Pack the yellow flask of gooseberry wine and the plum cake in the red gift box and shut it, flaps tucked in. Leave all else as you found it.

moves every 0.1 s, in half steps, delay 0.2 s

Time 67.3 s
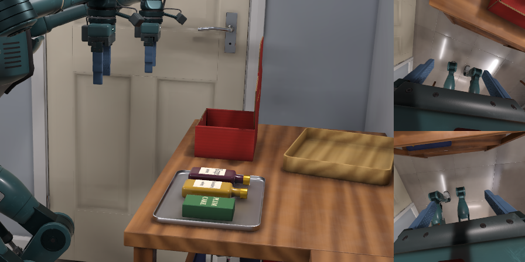C515 R449571613500600499497499400110e414528548 L472577690499600500498500400110e434533755

hold
B504501499
B516502496
B531504492
B544505488
B553506485
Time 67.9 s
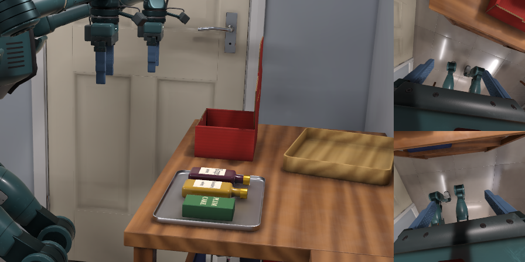C515 R455570613501600499496499400110e419528548 L478577690500600500496500400110e442533754

B557507485
B556507485
B550506486
B539505489
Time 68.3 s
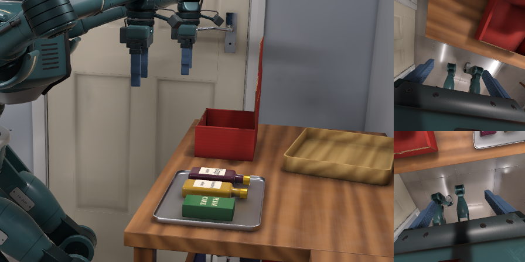C515 R477571611500600499492499400110e438528547 L504577686499600500492500400110e470533753

B526504493
B511502497
hold
hold
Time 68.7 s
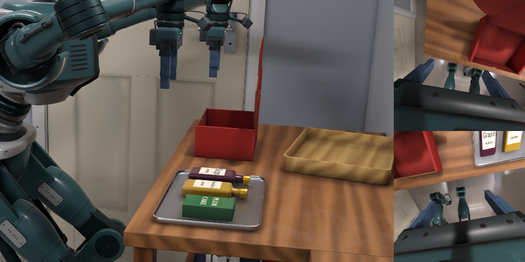C515 R489571609500600499489499401110e448528547 L517578684499600500489500401110e485533751

hold
hold
hold
R503504491500500500468 L508498501498510498460
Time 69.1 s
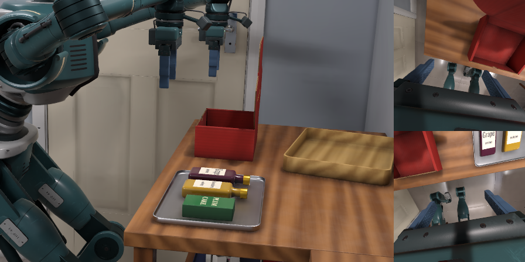C515 R488571609500600499489499401110e448528547 L516577684499600500489500401110e484533751

R507510483 L517496503493520495460
R514514471500502500500 L523494504491528493460
R517518465 L527494506489532492460
R517522457500502500500 L529494505489534492460
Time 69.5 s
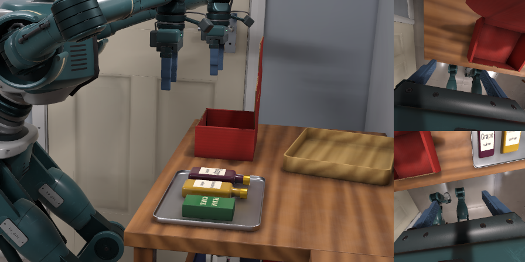C515 R490572606500600499489499401089e446530545 L520577685502600496476497403091e484534753

R521522454500504500500 L529494505489534492460
R521522452 L527494504490534489463
R521524452500502500500 L527494504490532489500
R521524452500502500500 L527492506489532492500
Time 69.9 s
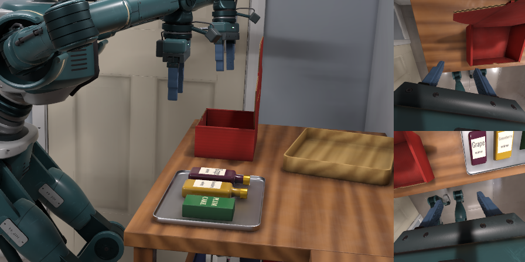C515 R494577596500600500487500401078e443535541 L526575686506599486452491413059e483537756

R523524452500504500500 L527492506489534492500
R523524452e486510490 L527494504489534492500e497506507
R521524452500502498500 L527494504491534491500
R521522452500504498500 L527492506488534490500
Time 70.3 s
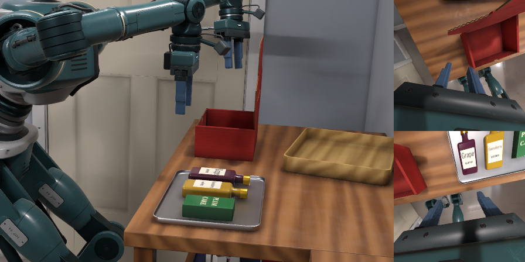C515 R499583585499600500485500401078e440538539 L532574687508597476431488429036e483539758

R521522454 L525492504489534492500
R523522454500502500500 L525494506491534491500
R521524452500504500500 L525494504491534491500
R520524450 L525492504489534492500
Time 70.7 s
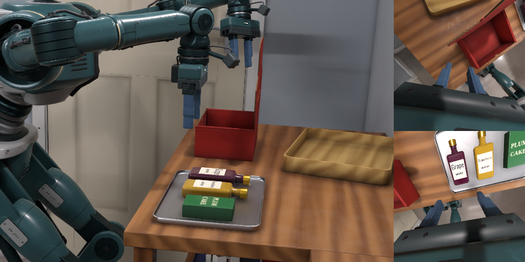C515 R503587575500600500483500401078e438541537 L538572688506594466414488450036e483542758

R523524452 L525492504489534492500
R523524452500502500500 L525492504488534490500
R521524452500504500500 L525494504488534490500
R519522452 L523494506491532491500
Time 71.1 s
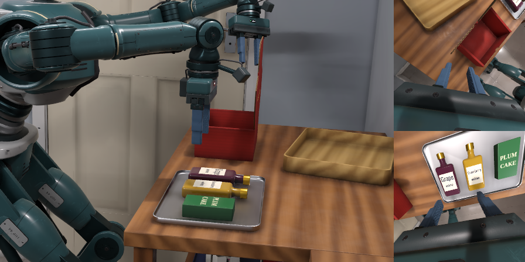C515 R508593564500600500481500402078e438544536 L543570689502590457404490475036e485544756

R521522454500502498500 L523492506489534492500
R520520460500502498500e509502503 L523492504489534492500
R517516467498502500500e505496503 L523494506491532491500
R510510476498502500500 L519494505493526491500
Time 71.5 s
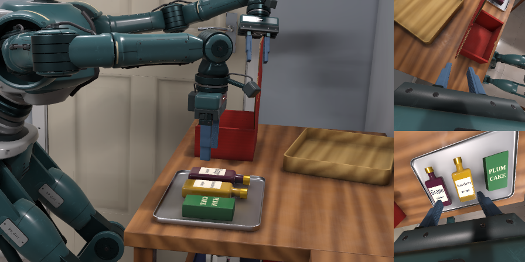C515 R513598553500600501479500402078e439545536 L549569690495586448400496504036e487546751

R507508483 L515496504493518495500
L506498501497510496500
hold
L500498500500500500500
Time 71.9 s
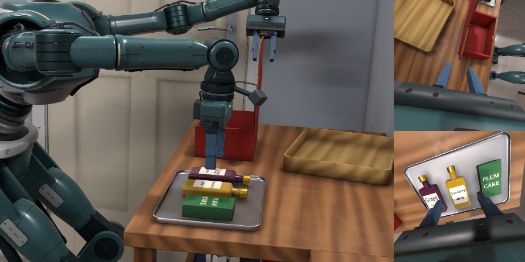C515 R514600550500600500478500402078e440545537 L551568691491584446401500515036e489545746

hold
hold
R497524505500496500500
R493548507500490500500
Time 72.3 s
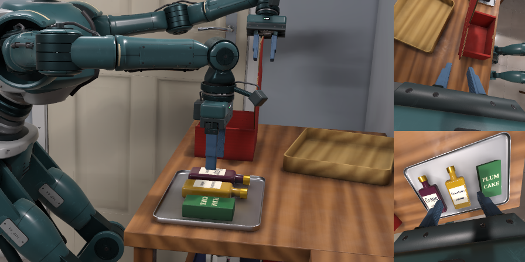C515 R514599550500600500478500402078e440545537 L552568691491584446401500516036e489545746

R493560505502490500500
R495558505502494500500
R498554502
R500544502
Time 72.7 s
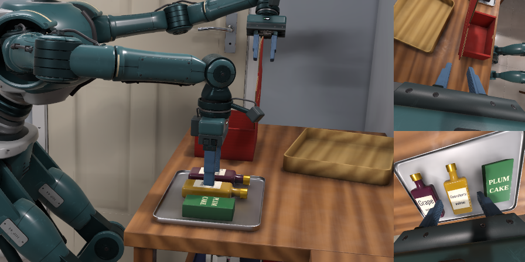C515 R513611551500600500484500401078e439549536 L551568691491584446401500516036e489545746

R500524500
hold
R500500500
R500500500500500500460
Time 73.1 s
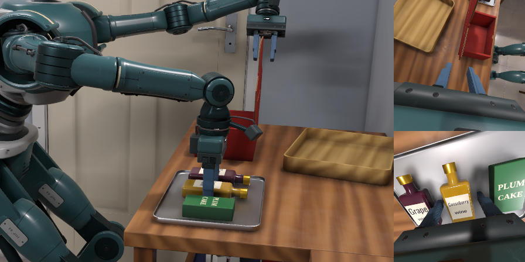C515 R513617551500600500484500401078e440551536 L551568691491584446401500515036e489545746

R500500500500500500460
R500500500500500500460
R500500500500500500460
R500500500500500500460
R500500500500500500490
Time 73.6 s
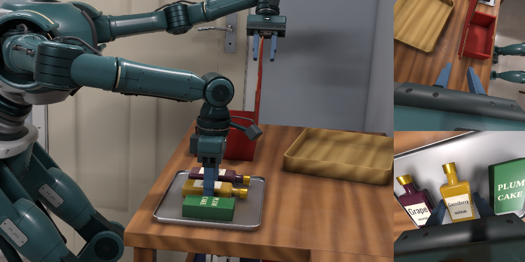C515 R513617551500600500484500401056e440551536 L551568691491584446401500515036e489545746

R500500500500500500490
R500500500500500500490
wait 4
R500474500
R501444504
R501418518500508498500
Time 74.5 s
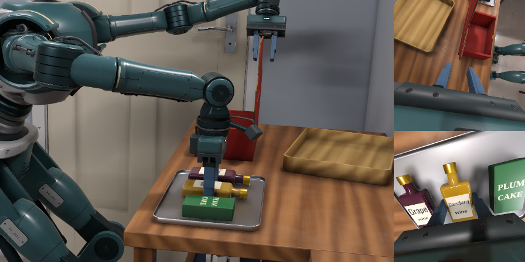C515 R513614551500600500484500401056e439551536 L552568691491584446401500515036e489545746

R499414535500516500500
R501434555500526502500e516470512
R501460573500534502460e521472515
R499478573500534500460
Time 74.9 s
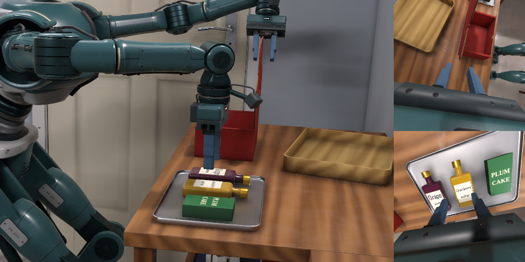C515 R513599559500600500473501404045e440545537 L551568691491584446401500515036e489545746

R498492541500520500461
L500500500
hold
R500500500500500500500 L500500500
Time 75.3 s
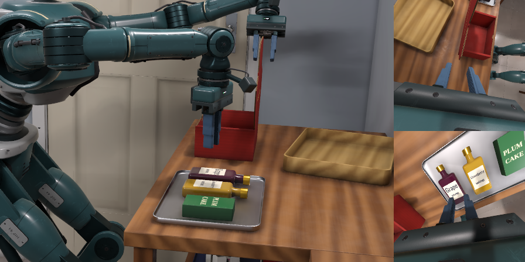C515 R513596568500600500458500409012e443543539 L552568691491584446401500515036e489545746

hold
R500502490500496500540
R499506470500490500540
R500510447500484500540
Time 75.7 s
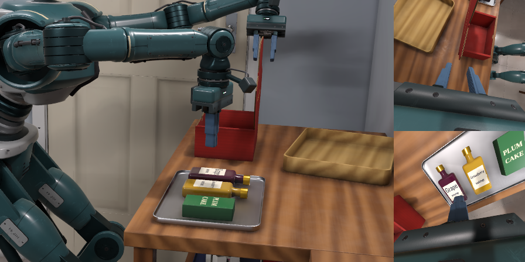C515 R513596567500600500459500409003e443543539 L552568691491584446401500515036e489545746

R499514429500476500540
R499514429500476500540
R499512445500482500540
R501506467500490500539
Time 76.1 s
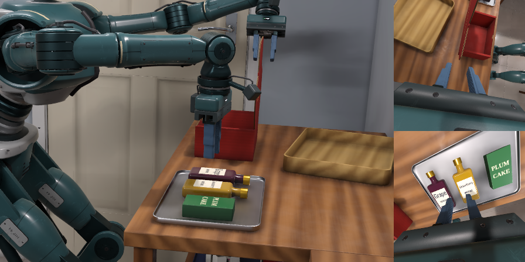C515 R512599554500600500473500404039e439545536 L552568691491584446401500515036e489545746

R500502488498496500500
hold
hold
hold
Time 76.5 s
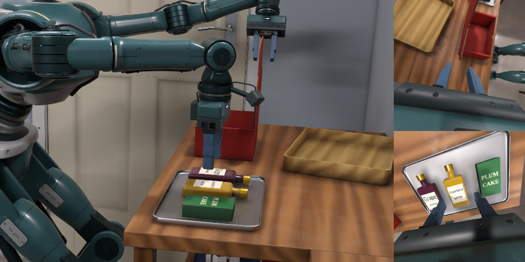C515 R512600550500600500478500403075e438546536 L551568691491584446401500515036e489545746

R501524506500494500500
R502550510500490500500
R501562508500492500500
R501558504502496500500
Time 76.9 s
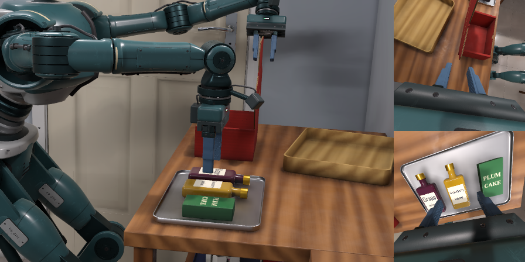C515 R513605551500600500481500402078e439548536 L551568691491584446401500515036e489545746

R500552502
R500542502500498500500e502504502
R500524500
hold
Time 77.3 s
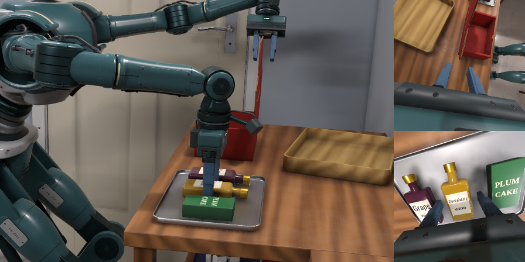C515 R513617552499600500484500401078e440551536 L552568691491584446401500515036e489545746

R500500500
R500500500500500500460
R500500500500500500460
R500500500500500500460
R500500500500502500460
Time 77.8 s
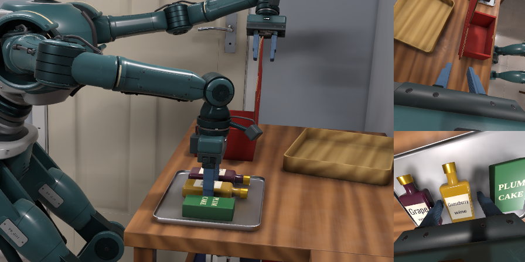C515 R513617552500600500484500401067e440551536 L552568691491584446401500515036e489545746

R500500500500500500460
R500500500500500500490
R500500500500500500490
R500500500500500500490
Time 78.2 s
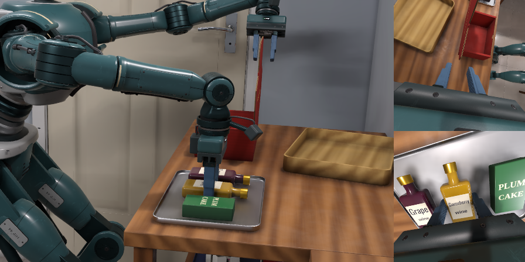C515 R513617552500600500484500401055e440551536 L551568691491584446401500515036e489545746

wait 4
R500474500
R500444502500502500500
R501420518500508500500
R501412534500516500500
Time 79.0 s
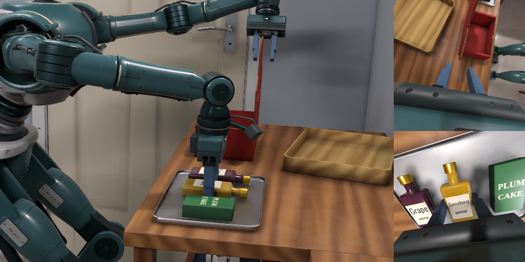C515 R513614552500600500484500401055e439549536 L552568691491584446401500515036e489545746

R501430557500526500500
R499458571500532500500
R500476577500536500500
R500484579500538502500e527484518
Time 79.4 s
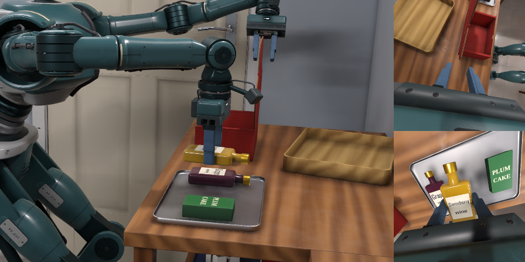C515 R513598561500600500469500405055e441544538 L551568691491584446401500515036e489545746

R501488581500538502500e530480522
R500490579500536500500
R502490579502536500500
R503490581502538500500
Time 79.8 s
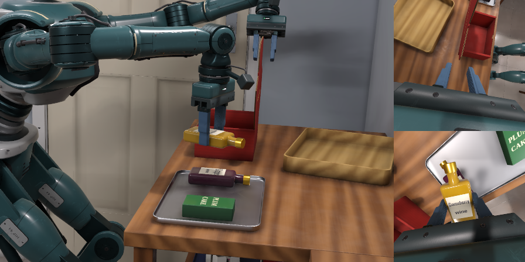C515 R513595578500600499444499417055e448541543 L552568691491584446401500515036e489545746

R504492578500538500500
R506492578500538500500
R509494580500536502500e539484540
R509496582502536502500e540480546
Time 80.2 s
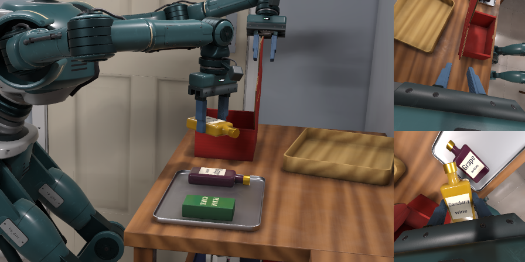C515 R514593596500600499423500436055e456538550 L552568691491584446401500515036e489545746

R511498579500538500500
R513498579500538500500
R515500581500536500500
R517502580500538500500
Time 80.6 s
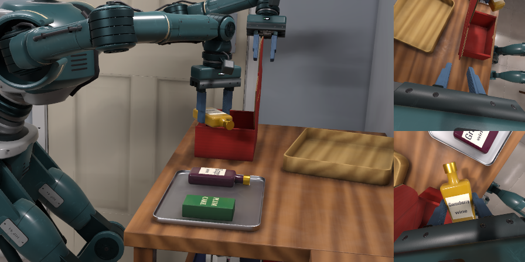C515 R516592613500600499408499460055e465535561 L552568691491584446401500515036e489545746

R517502580500538500500
R517502580502536500500
R517502582502536500500
R519502578500536500500
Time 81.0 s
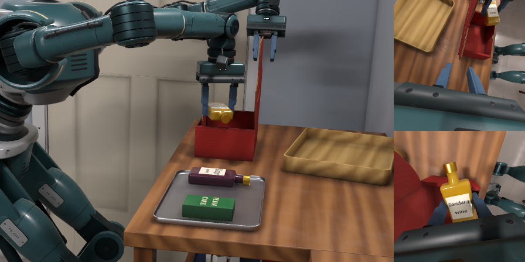C515 R520593631500600500401499487055e473534575 L552568691491584446401500515036e489545746

R515500567500532500500
R510500549500524500500
R506500527
hold
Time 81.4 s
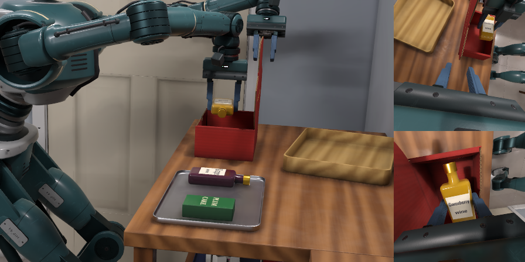C515 R523593647499600500401499513055e478534588 L552568691491584446401500515036e489545746

R500500500
hold
R500502500
R498524500
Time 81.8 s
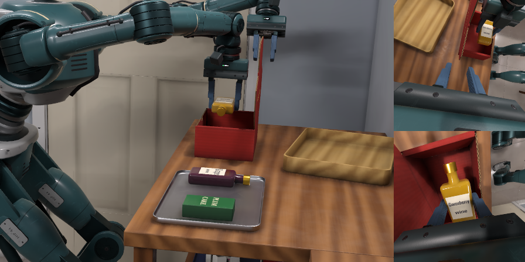C515 R524594649500600500401500515055e478535589 L552568691491584446401500515036e489545746

R496550499500498500500e504516497
R496572499500496500500
R498582500
R500574500
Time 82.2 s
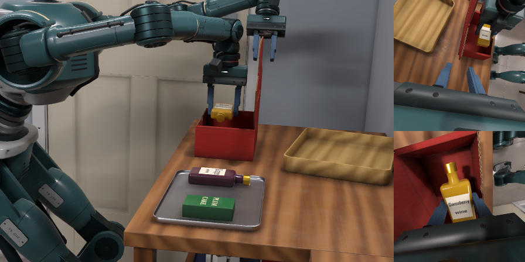C515 R523601649500600500401500514055e479538589 L552568691491584446401500515036e489545746

R500556500
R500534500
R500518500500500500510
R500506500500500500508
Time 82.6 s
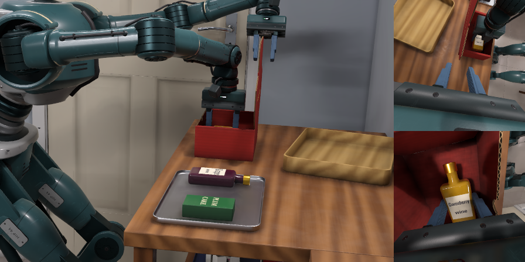C515 R523616649500600500401500513055e480545589 L552568691491584446401500515036e489545746

hold
hold
hold
hold
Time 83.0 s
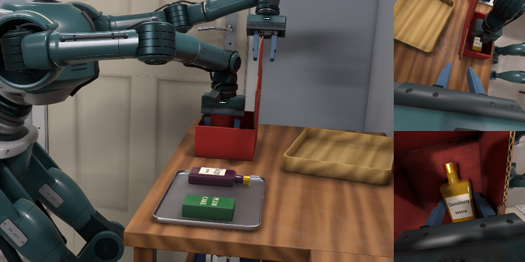C515 R523617649500600500401500513063e481546589 L552568691491584446401500515036e489545746

R500476500
R500450500
R500424500
R499408496500500500540
R497406478498500500540
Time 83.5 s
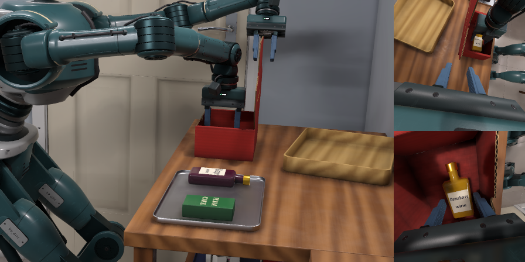C515 R523605649500600500401500513063e480541589 L552568691491584446401500515036e489545746

R493420455496500501540
R488450427494500501534e474466450
R484480409494502501500e470478436
R482496400492502501500
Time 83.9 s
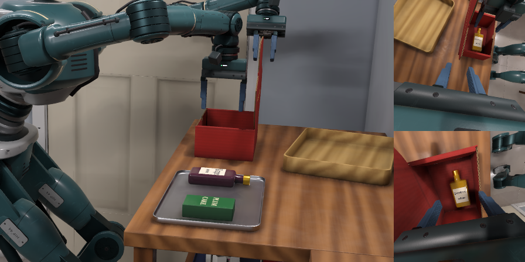C515 R522591640500600498401500514094e475532581 L551568691491584446401500515036e489545746

R481500396492500501500
R484500397492500501500
R484500399492500501500
R484502399490500502500
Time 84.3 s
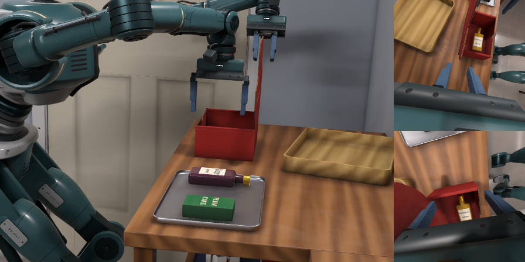C515 R518590617499600492401500514110e467531566 L552568691491584446401500515036e489545746

R484502397492502501500e457500446
R486502399492502501500e456500450
R488504399492500501500e459506456
R490510396492500501500
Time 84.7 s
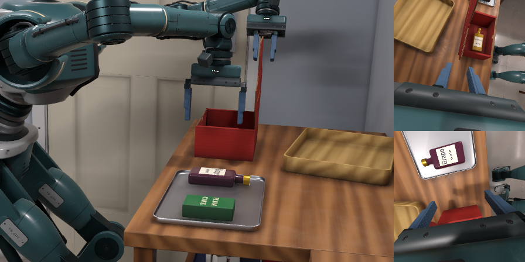C515 R514590595498599487401500515110e458531553 L551568691491584446401500515036e489545746

R492510398492502501500
R494510398490502502500
R498512399492500501500
R498514399492500501500
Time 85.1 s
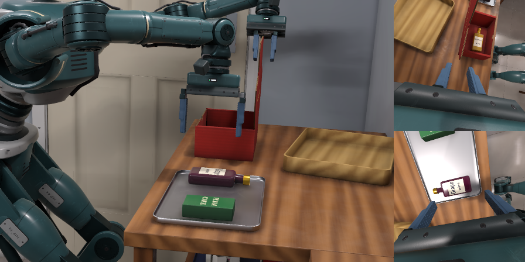C515 R512592572497598481401500516110e449535545 L551568691491584446401500515036e489545746

R497516395492500501500e473508480
R498516397492500501500
R500514401492502499500
R498516401492502501500
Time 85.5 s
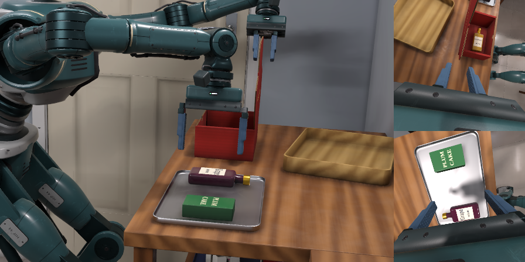C515 R512596549496597476401500516110e442537540 L551568691491584446401500515036e489545746

R499514403492500501500
R498510423492500501500
R498508448
R500502476
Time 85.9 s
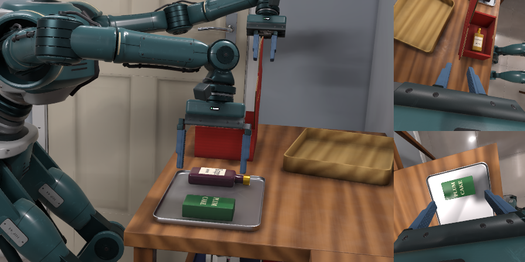C515 R511599529494595471401499517110e439540538 L551568691491584446401500515036e489545746

R501500492
hold
hold
R498524500
R496548501
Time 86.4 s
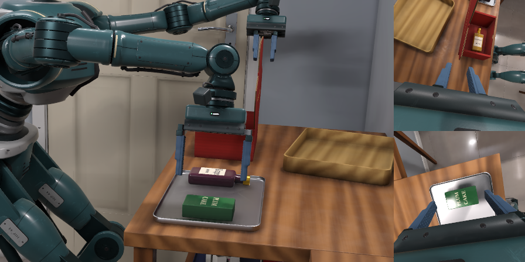C515 R511599526495595470401500517110e439541537 L552568691491584446401500515036e489545746

R498558498
R498556500
R498550500
R500542500e502506502
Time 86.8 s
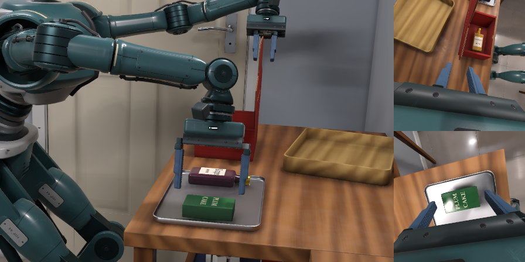C515 R511609526494595470401499517110e440545537 L552568691491584446401500515036e489545746

R500524500
hold
hold
R500498500500500500497
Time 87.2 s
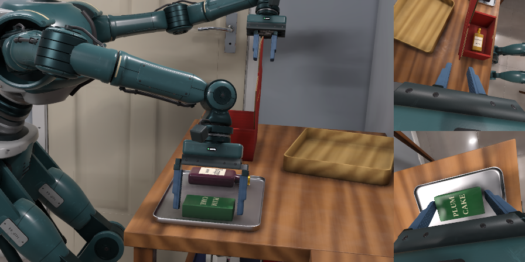C515 R511616526495595470401500517110e440546537 L551568691491584446401500515036e489545746

R500498500500500500496
R500500500500500500497
hold
R500500500500500500497
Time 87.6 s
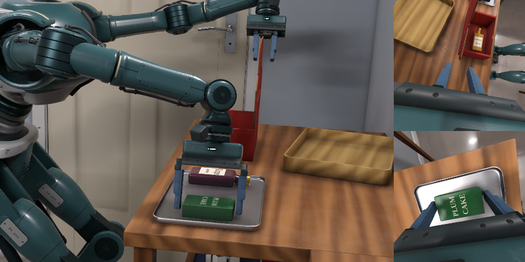C515 R511616526495595470401500517104e440546537 L551568691491584446401500515036e489545746

hold
R500500500500500500497
hold
R500500500500500500497
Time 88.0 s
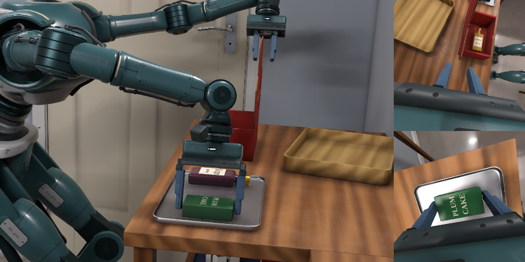C515 R511616526495595470401500516098e440546537 L551568691491584446401500515036e489545746

hold
R500500500500500500497
hold
hold
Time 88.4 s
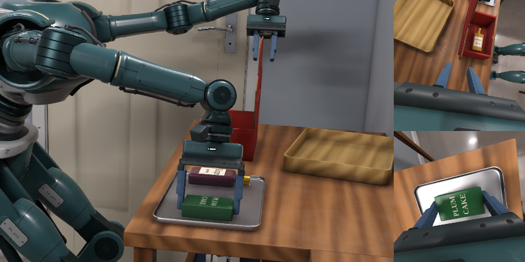C515 R511616526495595470401500516094e440546537 L552568691491584446401500515036e489545746

hold
R500476500500500500497
R500448502500500500496
R502426514500494498508
R503416530500488500500
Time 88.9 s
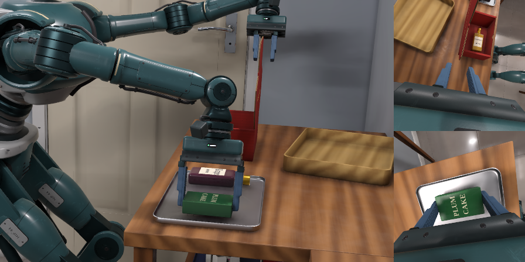C515 R511609526495595470401500516092e439544537 L552568691491584446401500515036e489545746

R501432557500478500500
R503454581500470500500
R502476589500466500500e505480507
R503486593500466500500
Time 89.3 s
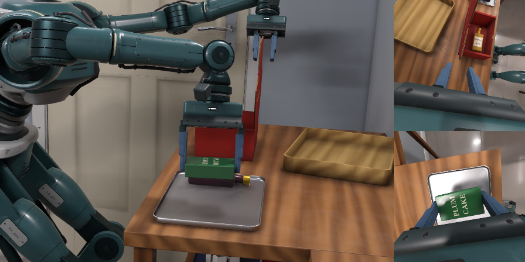C515 R511596538500595469400500501092e438540537 L551568691491584446401500515036e489545746

R501490595500464500500
R503490593500464500500
R503490595500464502500
R503492595502466502500
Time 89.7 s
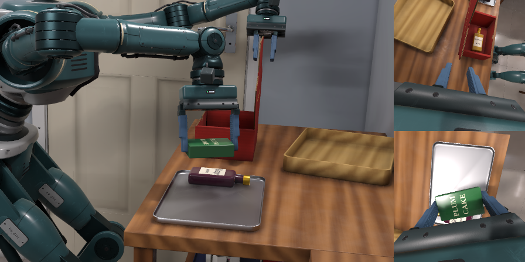C515 R512593560509595470404500471092e440536539 L551568691491584446401500515036e489545746

R505492592502466500500e530482524
R510492590500466500500e533480527
R514494591500464500500e538482532
R516498591502466500500
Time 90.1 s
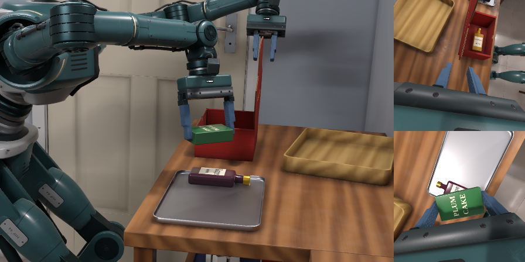C515 R513592578515595473414500450092e447533544 L551568691491584446401500516036e489545746

R521498592502466500500
R524498589500464500500
R528500589500464500500
R532500588502466500500
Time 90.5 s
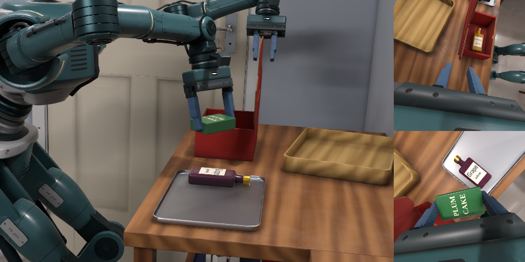C515 R518592599522595478430499428092e457531553 L551568691491584446401500515036e489545746

R535500590502466500500
R535502590500466498500e542496560
R535502590500464498500
R535502590502464500500
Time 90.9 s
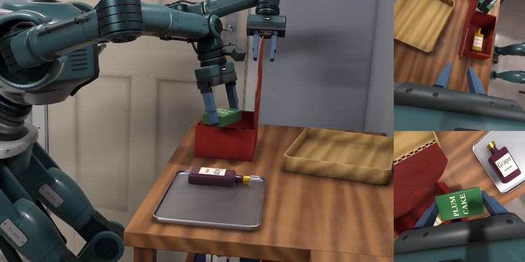C515 R525592618527595485451500413092e467530566 L552568691491584446401500515036e489545746

R535502590502464500500
R534502584500466498500
R527502569500474498500
R518500548502482498500
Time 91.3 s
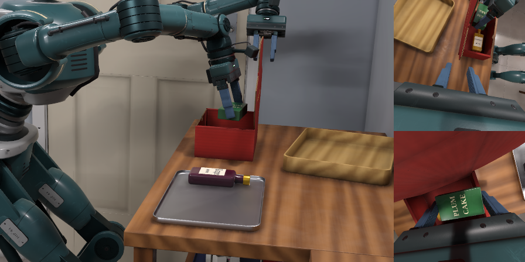C515 R532593638530595492476499403092e475533579 L552568691491584446401500515036e489545746

R508500525502490500500
hold
hold
R516518497
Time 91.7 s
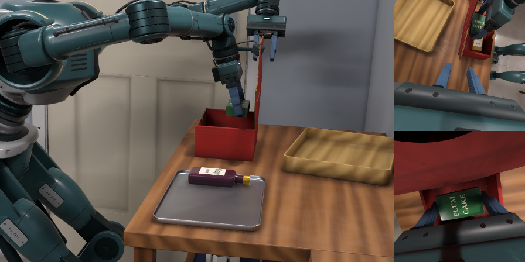C515 R535593644530595495485500401092e477534584 L552568691491584446401500515036e489545746

R530540497
R524568498
R510582498
R502578500
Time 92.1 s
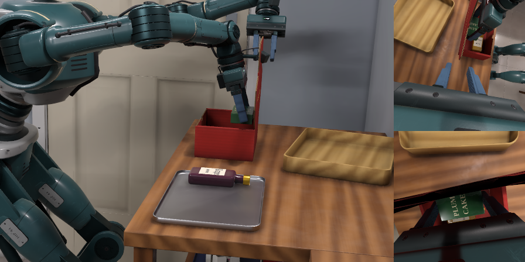C515 R539604644530595495485500401092e478539586 L552568691491584446401500515036e489545746

R500562500
R498542500
R498520500500500500516e500502502
R498506500
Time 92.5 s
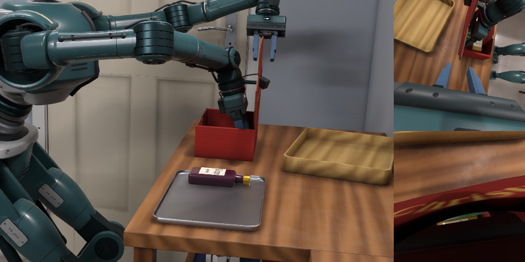C515 R539615644530595495485500401092e480546586 L552568691491584446401500515036e489545746

hold
hold
hold
hold
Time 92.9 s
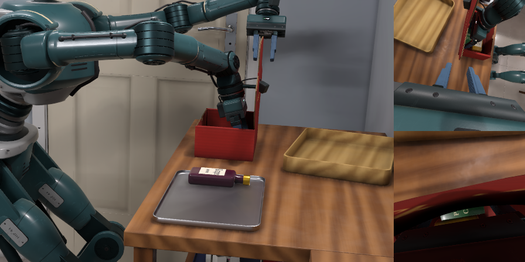C515 R539616644530595495485500401108e480545587 L552568691491584446401500515036e489545746

R496476501
R490448502 L500502500
R486422502
R482408501500502500460 L500502498
R478402491503510504460
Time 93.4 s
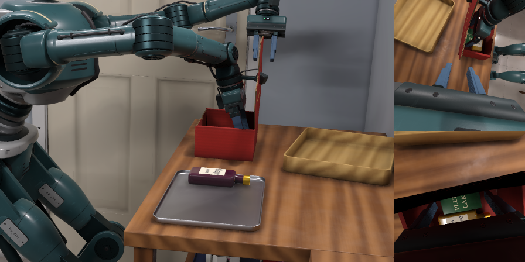C515 R537606644530595495485500401108e479540585 L551568691491584446401500516036e489545746

R476410479503518508460
R479428469506526509460 L500502498
R480446463507532509460
R482458460508534511460
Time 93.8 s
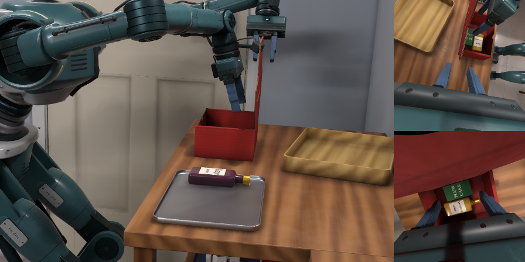C515 R532585639525597495469503405075e475531581 L551568690491584446401500516036e489545746

R484464460506534511465 L500502498
R486468462506534511500
R484468462508534511500
R484468462508532511500 L500502498
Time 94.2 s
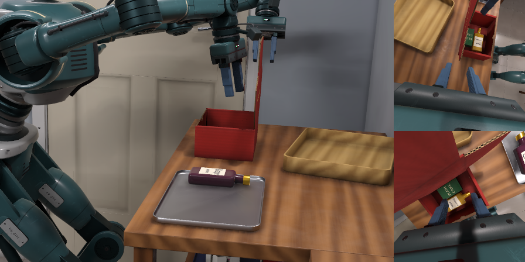C515 R528578631516599495445504416039e471528576 L551569690491584446401500515036e489546746

R486468462508532511500 L500504498
R488468461508534511500e483486480
R490470465508534511500e483486482 L500502498
R493472469510532511500 L500502498
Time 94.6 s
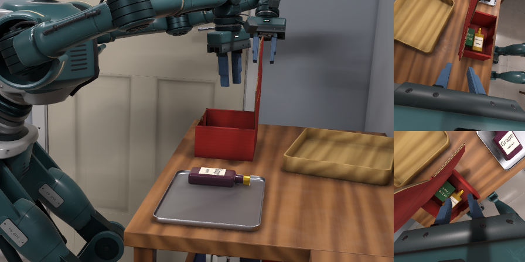C515 R525571623508600498428505431035e468525571 L551569690491584446401500515036e489546746

R499476470509534509500
R504478473509534509500 L500502500
R508480474509532509500 L500502498
R515482477511532506500
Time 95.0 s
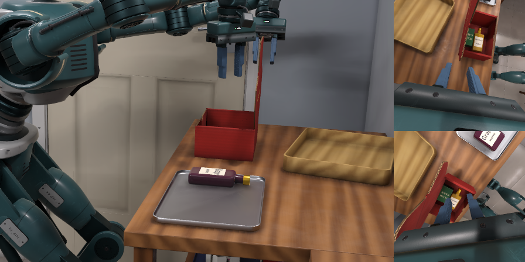C515 R525566617501600504413503452035e466524568 L551570690491584446401500515036e489546746

R519486479511534504500 L500502498
R523488482511534504500
R526490484511534504500
R530492487513534504500 L500502500
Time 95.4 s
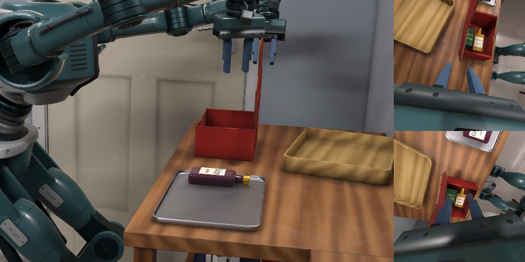C515 R528562612499599513403503475035e465525567 L551570689491584446401500515036e489546746

R534494486513534504500
R539496488512532502500
R539496492511532502500
R532498495508526501500
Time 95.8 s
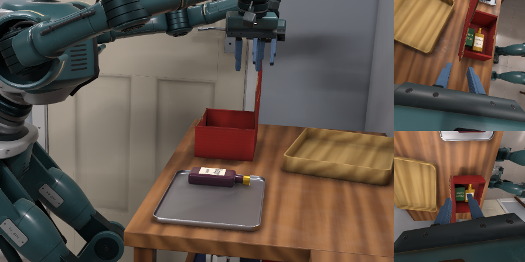C515 R536561609501597523400501501035e467526569 L551570689491584446401500515036e489547746

R523500494506518501500 L500502498
R514500496504510499500
hold
hold
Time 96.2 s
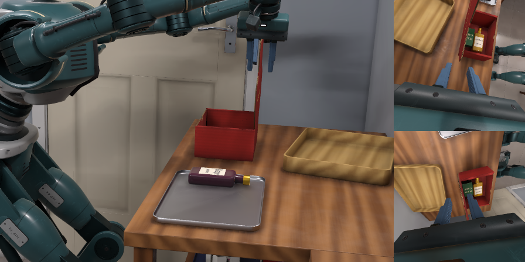C515 R541560608504596527401500516035e469528571 L551571689491584446401500515036e489547746

R495516507 L496514488
R492536513 L494530477
R493550517500502500500 L495542470
R497554517e498514488 L495546468
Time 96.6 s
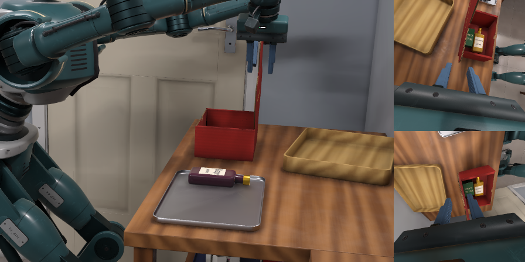C515 R540564610504596527401500516035e469529570 L550574687491584446401500516036e490549746

R498550514 L496542472
R502536510 L497532480
R501520504 L498516488
R500506502
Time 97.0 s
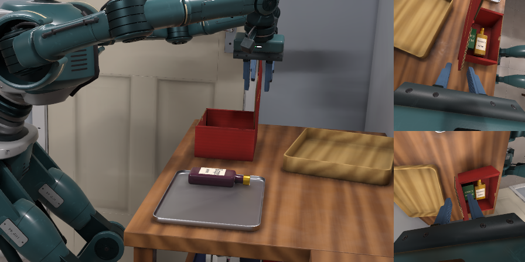C515 R540574612505596527401500517035e469532568 L550582681491584446401500515036e490554746

hold
R500500500500500500464 L500500502500500500464
R500500500
hold
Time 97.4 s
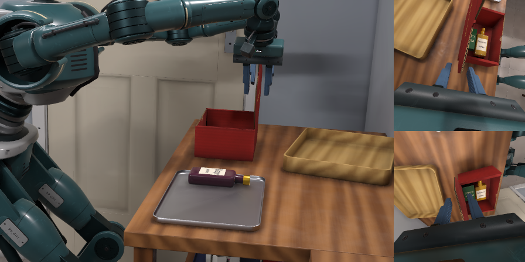C515 R540575613505596527401500517030e469532568 L549583680491584446401500515032e490554746

hold
hold
hold
hold
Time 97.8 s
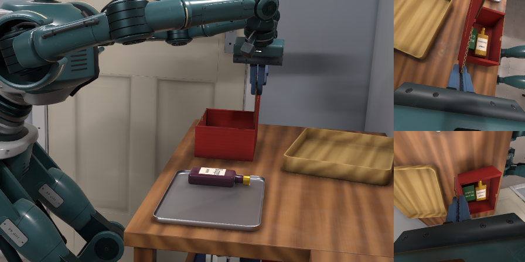C515 R540575613505596527401500517002e469532568 L549583680491584446401500515003e490554746

hold
R500500500500502500500 L500500500500498500500
R498500500500510500500 L494500499500488500500
R494500501500520500500 L490500500500478500500
R492500503500530500500 L484500501500470500500e481500546
R490500504500536502500 L482500501500466500500e476498550
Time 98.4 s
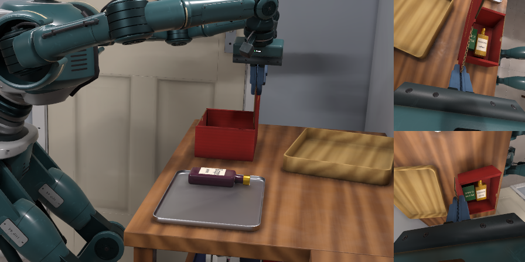C515 R540575613506596527402500522002e468532566 L549583680494584446400499509002e489555749

R491500506500538502500 L482500499500464500500e479498544
R491500506500538502500 L481500497500462500500
R489500506500538502500 L481498495500462500500
R489500506500538502500 L481498493500462500500
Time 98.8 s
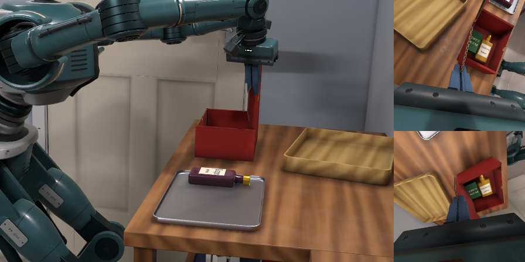C515 R538575613514596524413501550002e465529563 L544583680511584446402500480002e484554759

R491500507500538502500 L483500493500462500500
R493500507500538502500 L482500491500462500500
R493500509500538502500 L484498490500462500500
R493500509500538502500 L484498488500462500500e496482503
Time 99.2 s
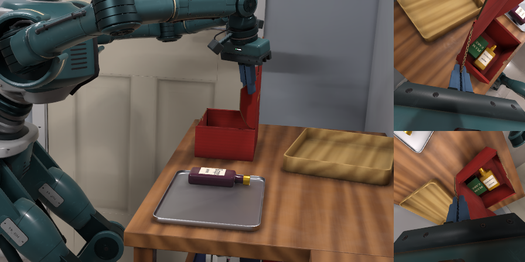C515 R536575615520596519428501570002e462526561 L541583679524584451410500456002e481553764

R493500509500538502500e496482511 L486500488500462500500
R493500509500538502500 L486498486500464500500
R496500511500538502500 L488498486500464500500
R496502511500538502500 L488500486500462500500
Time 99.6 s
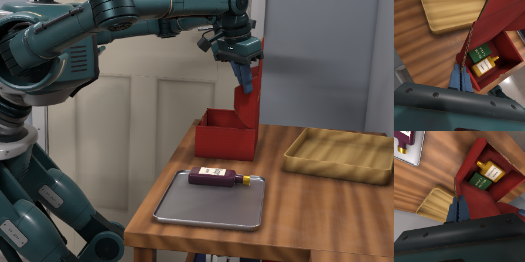C515 R535575616525596513451501587002e461523563 L537583677537584460427500432002e481549763

R496502511500538502500 L489500483500462500500
R496502511500538502500 L489500483500462500500
R498502511500538502500 L491500481500464500500
R498502511500538502500 L491500481500464500500
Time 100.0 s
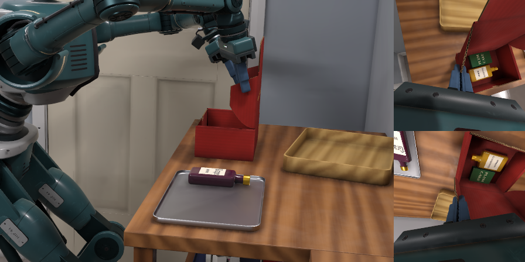C515 R534575618528596506478501598002e462519567 L535583673547584472449500414002e484547758

R495504509502536500500 L491502481498464498500
R491504509501536494500 L491504483497464492500
R485508510500532486500 L487508484496468485500
R479512509499526478500e480472503 L484514488494476477500
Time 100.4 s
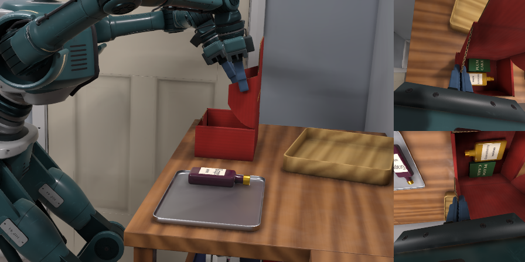C515 R533575621530595498506501600002e462516570 L533583670554583486475500403002e488545750

R473516508500516472500e475470498 L481520495493484471500
R471520507497508468500 L482524499495492466500
R470522505497504466500 L484526501494498464500
R470524505497502466500 L486528502494500464500e502522498
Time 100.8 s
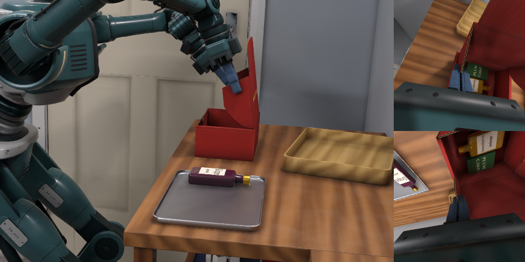C515 R529577623548587490522499597002e457509571 L529587668571570493491498400002e489548747

R470528505497500468500e500500502 L486528502496498464500
R474528504497500470500e515522494 L488528502497498466500
R478526503498500474500e522528497 L492526501497500470500
R484522503499500480500 L496520503498500476500
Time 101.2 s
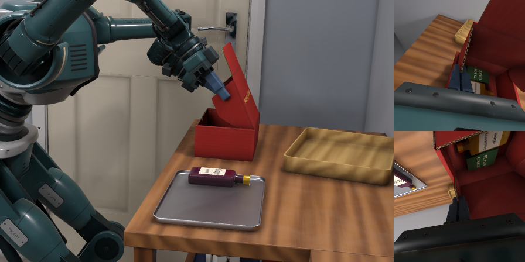C515 R523582624573566485522497597002e457509571 L525593668590543490491496401002e490554746

R490514502501500492500 L500512500500498488500
L502504500
hold
hold
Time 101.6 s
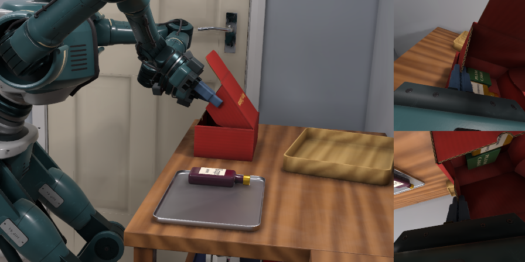C515 R521584624580557484522496597002e460511572 L524596668594533489490495401002e490558745

R496506501503500504522
hold
R500502500
hold
hold
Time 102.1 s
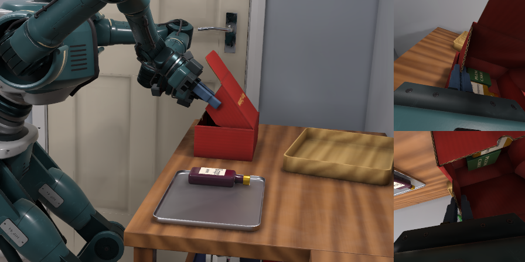C515 R520585624580558484522496597019e460512572 L524596668594533489490495401002e490557745

hold
R492490501496494503500
R476474502493484507500
R462462502487478510500
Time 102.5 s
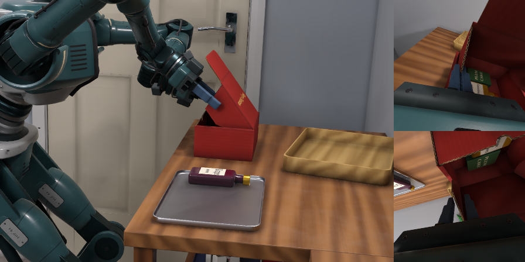C515 R520585624579559485522496598024e459511571 L524596668594533489490495401002e490557745

R459458496484474513500
R460458490484470515500e433470462
R465462483484470515500e434484454
R469462481482470515500e446510444
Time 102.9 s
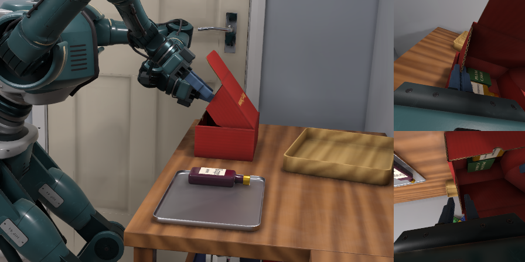C515 R511575623575565493501509600024e447505564 L524596668594533489490495401002e490557745

R475464482482468515500
R483462482482468515540
R492460485482470513500
R504458489482470513500
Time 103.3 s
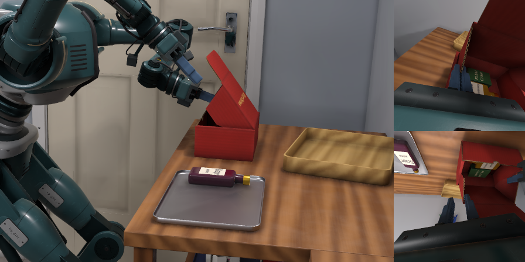C515 R505568620569573500480519596024e436507553 L524596668594533489490495401002e490557745

R517458493482470515500
R530456497482470515500
R539458502482468515500
R540462510482470515500
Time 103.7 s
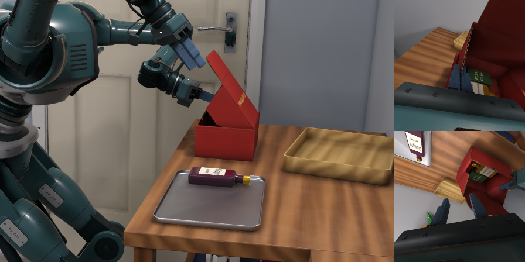C515 R507559618560580504457527586055e434507552 L524596668594533489490495401002e490557745

R539468518482470515500
R537478527482470513500
R536486535484470513500
R532496546484470513500
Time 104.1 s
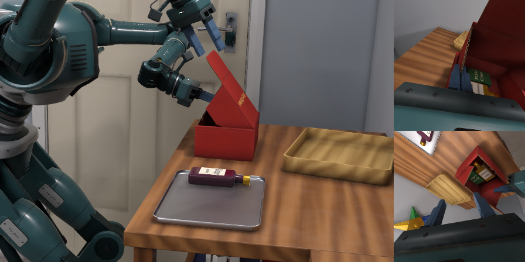C515 R515551620548587506435531570064e443505560 L524596668594533489490495401002e490557745

R529504554482470515500
R530508558482470515500e552496573
R530510558484470513500e548500575
R526512561484470513500
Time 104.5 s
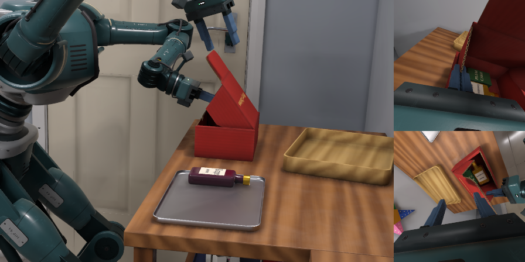C515 R523551633535594503416530546064e454504574 L524596668594533489490495401002e490557745

R524516563484470513500
R519518558486474512500
R512520549487480510500
R508516535493486505500
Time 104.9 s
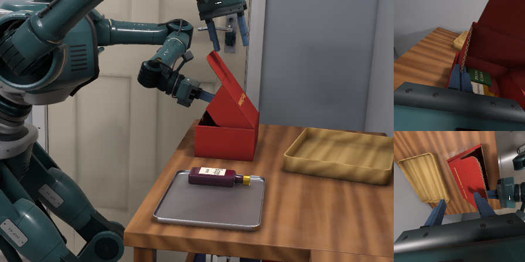C515 R527553645526597499407525525064e464507590 L524596668594533489490495401002e490557745

R503508516496492503500
hold
hold
hold
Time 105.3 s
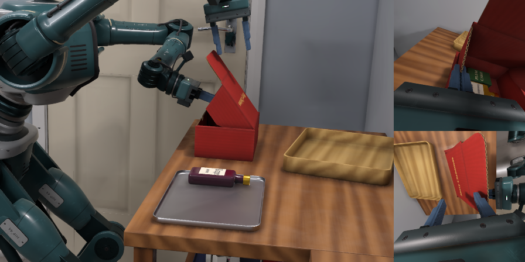C515 R528556651522598496404522515064e467509596 L524596668594533489490495401002e490557745

hold
R502500500
R504500497
hold
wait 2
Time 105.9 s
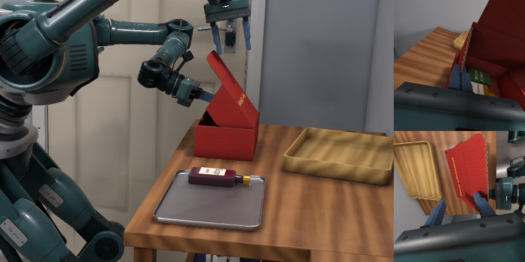C515 R529556650522597496404522516064e467509596 L524596668594533489490495401002e490557745

R486510500500502500500
R472520502
R468526503
R470532503
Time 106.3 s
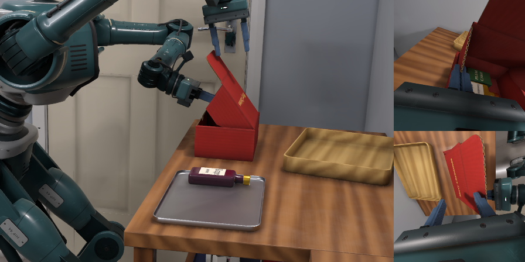C515 R526558651522597496404523517064e466509594 L524596668594533489490495401002e490557745

R474538504
R480542503
R486546502
R492548501e506506497
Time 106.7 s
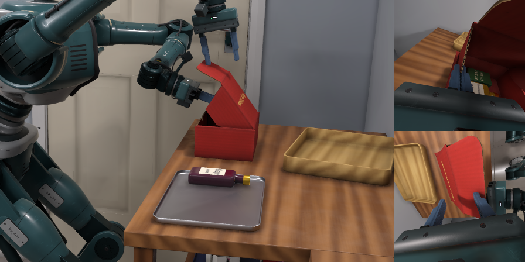C515 R521566651523597496404523517063e466509591 L524596668594532489490495401002e490558744

R498546500
R504542499
R510538498
R512532498
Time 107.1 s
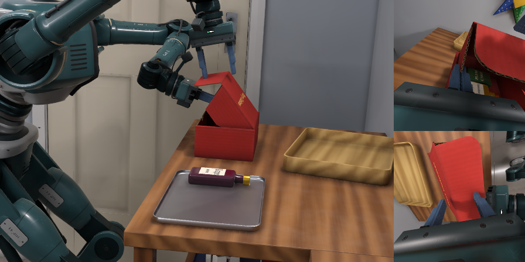C515 R521574651523597496404523517063e467511591 L524596668594532489490495401002e490558744

R514526498
R512518498
R504504499
R494492501
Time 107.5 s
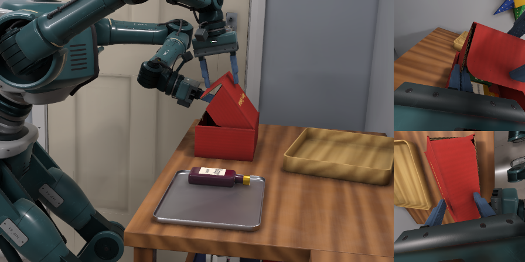C515 R523579651522597496404522517064e469513591 L524596668594532489490495401002e490557744

R490484502
R492484501 L500502500500500500522
R496490501
hold
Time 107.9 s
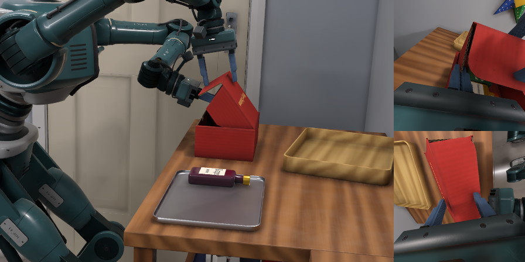C515 R521576651522597496404522516064e468512591 L524596668594533489490495401002e490557745

hold
hold
hold
L496498503500500502500
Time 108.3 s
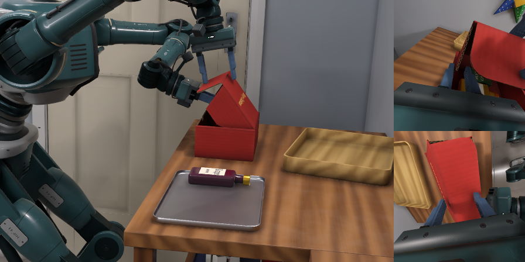C515 R521575651522597496404522516064e468512591 L524596668594533489490495401024e490557745

L477496508499506506500
L458492517496510513500
L458490527495516521500
L469492535494520525500
L489496542492522528500
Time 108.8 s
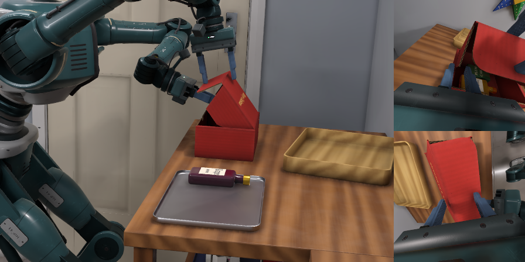C515 R521575651522597496404522516064e468512591 L518595671591539484485493401024e487556753

L507496541493522530476
L521498533493522530500
L534500523492522528500e444474557
L548504509490522528500
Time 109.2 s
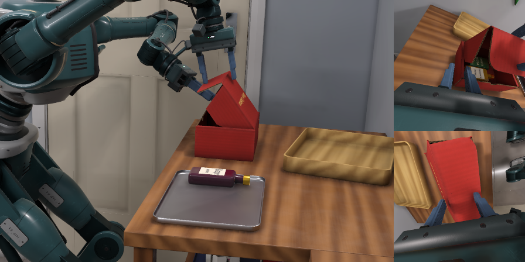C515 R521575651522597496404522516064e468512591 L517593679576556468472483405019e473551773

L560506496491522530500
L567506491493524530500
L567506489492524528500
L567504489490522528500
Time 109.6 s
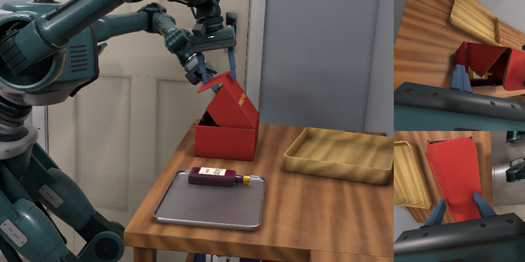C515 R521575651522597496404522516064e468512591 L528595681556568453462470412000e470546776

L565506490492522528500
L563506486492522528500
L560508480493522530500
L554512469492522528500
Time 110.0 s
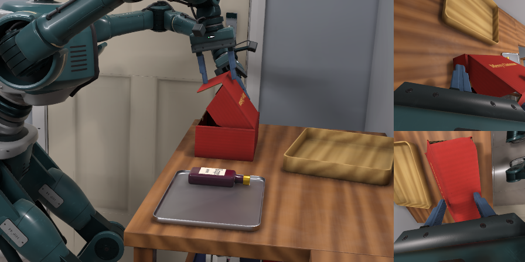C515 R521575651522597496404522516064e468512591 L543596679532574441456456422000e478548767

L544516457490522528500
L528522433490522526500e550526393
L511528417494518523500
L493530420497514517500
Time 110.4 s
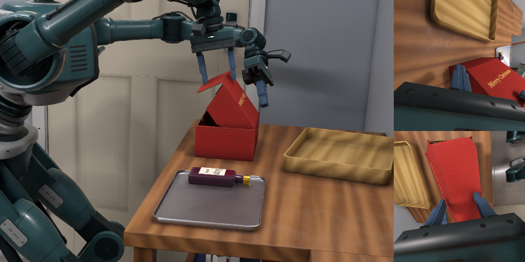C515 R521575651522597496404522516064e468512591 L553598670505573432455441433000e490555747

L482528436496508513500
L472522462497504507500
R500500500 L469516481
L481510497
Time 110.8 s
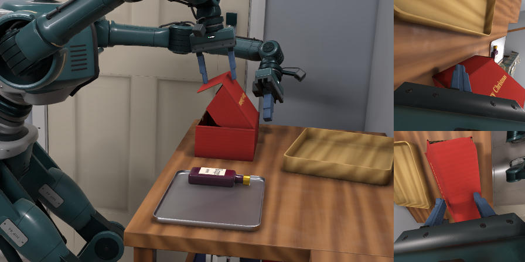C515 R521575651522597496404522516064e468512591 L551604654489570430456433440000e493560733

L494504499
hold
hold
R506516499501500504500
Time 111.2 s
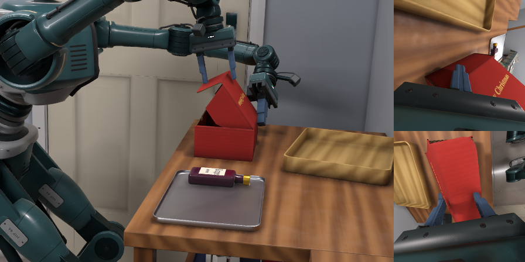C515 R521575651522597496404522516064e468512591 L548606653489570430456433440000e493561736

R510532496501500508500
R512540496502500510500
R512540498502500510500
R510536498502500510500
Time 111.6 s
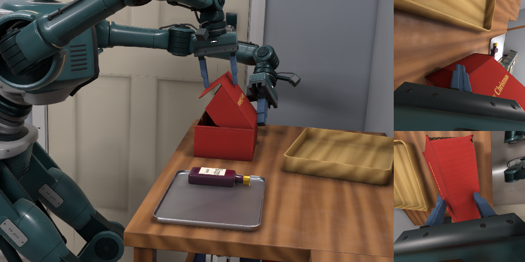C515 R522580651517599497403517517064e470516591 L548606653489570430456433440000e493561736

R508534499501500506500
R502532500499500494500
R496530501497500482500e491484495
R492528501496500476497
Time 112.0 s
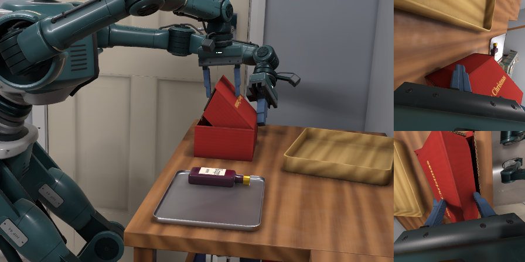C515 R523587651514599497402515517064e473519592 L548606653489570430456433440000e493561736

R490526502496500474496
R490526502496500476500
R490526502497502480500
R490518502500502502500
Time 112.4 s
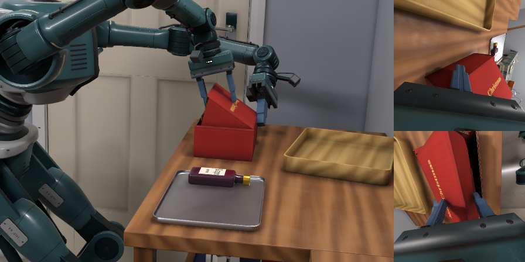C515 R522592651535593494408536516061e470514592 L547606653489570430456433440000e493561736

R488512502504500526517
R482510503506500538500
R478514503508500535500
R484522503505500521500
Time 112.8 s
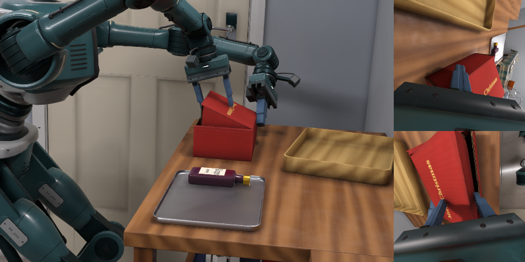C515 R519594652523597496404523517073e472517591 L547606653489570430456433440000e493561736

R490528502
R492528501
R494524501
R496520501
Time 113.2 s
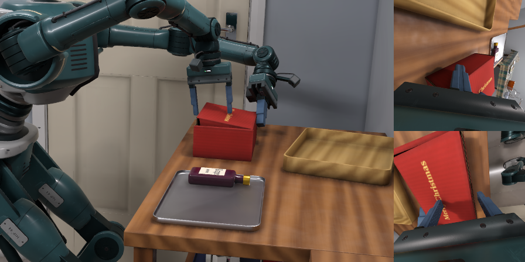C515 R517599652514599498403514517079e474521591 L547606653489570430456433440000e493561736

R498514500
R498510500
R498512500
hold
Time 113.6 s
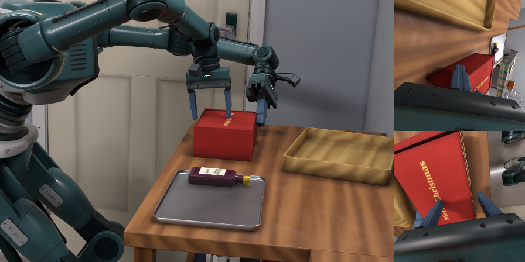C515 R517601652515599498403515517078e474522591 L547606653489570430456433440000e493561736

hold
R496496501 L506484515
R492478499 L511462531500500500540
R488452498500500502500e483472495 L513442546500500500540
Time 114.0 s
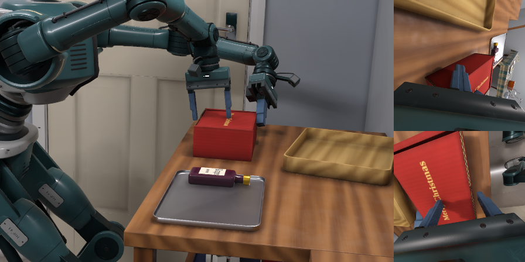C515 R517600652514599498403514517078e474522591 L548604655489570430456433440000e493560736

R481434493500500500532e488476498 L511430559500500500540e493462530
R473432486e472464476 L505430570500500500540e488462540
R466436477e465458469 L496436578500500500540e484468549
R463442473 L490442577500500500540e480472552
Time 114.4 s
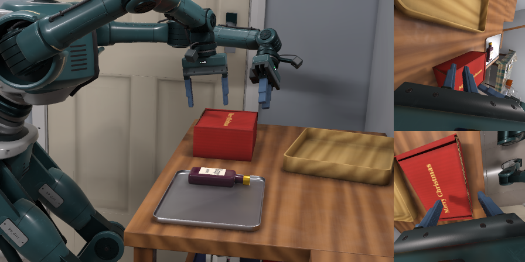C515 R513588650514599498403514517090e469515588 L550591667490570430456433440026e491553743

R465450473 L490446575500500500540
R472464478 L491458560500500500540
R479478485 L492470542500502500540
R491490493 L497486519500502502540
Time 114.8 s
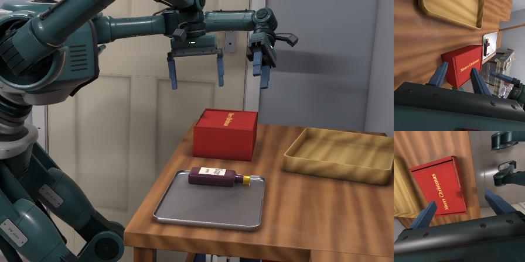C515 R505577645514599498403514517110e462509581 L548579682490570430456433440062e486548754

L501496506500500502540
hold
R500500500
hold
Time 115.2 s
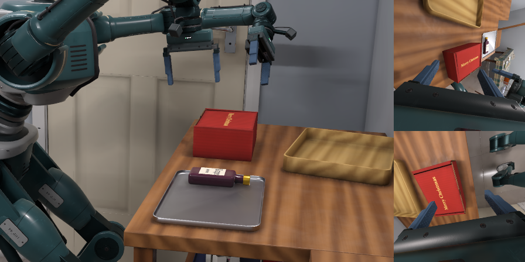C515 R504576644514599498402514517110e461509580 L548577685489570430457433440098e486547754

hold
hold
hold
hold
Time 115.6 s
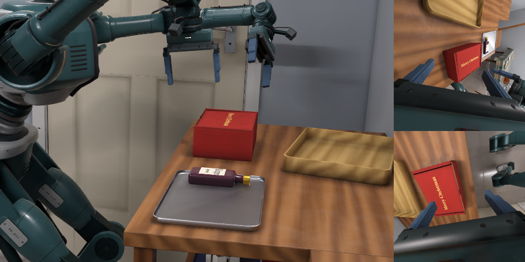C515 R504576644514599498402514517110e461509580 L548577685489570430457433440110e486547754

hold
hold
hold
hold
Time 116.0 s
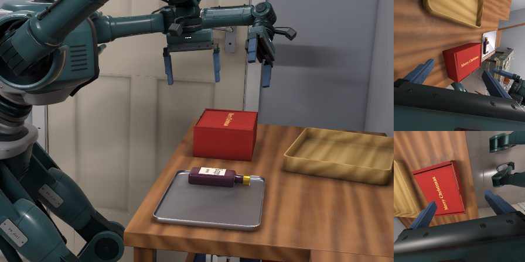C515 R504576644514599498402514517110e461509580 L548577685489570430457433440110e486548754

hold
hold
hold
hold
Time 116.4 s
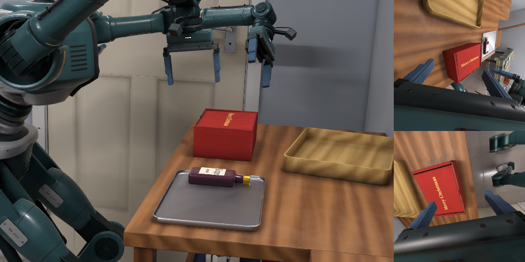C515 R504576644514599498402514517110e461509580 L548577685489570430457433440110e486548754

done
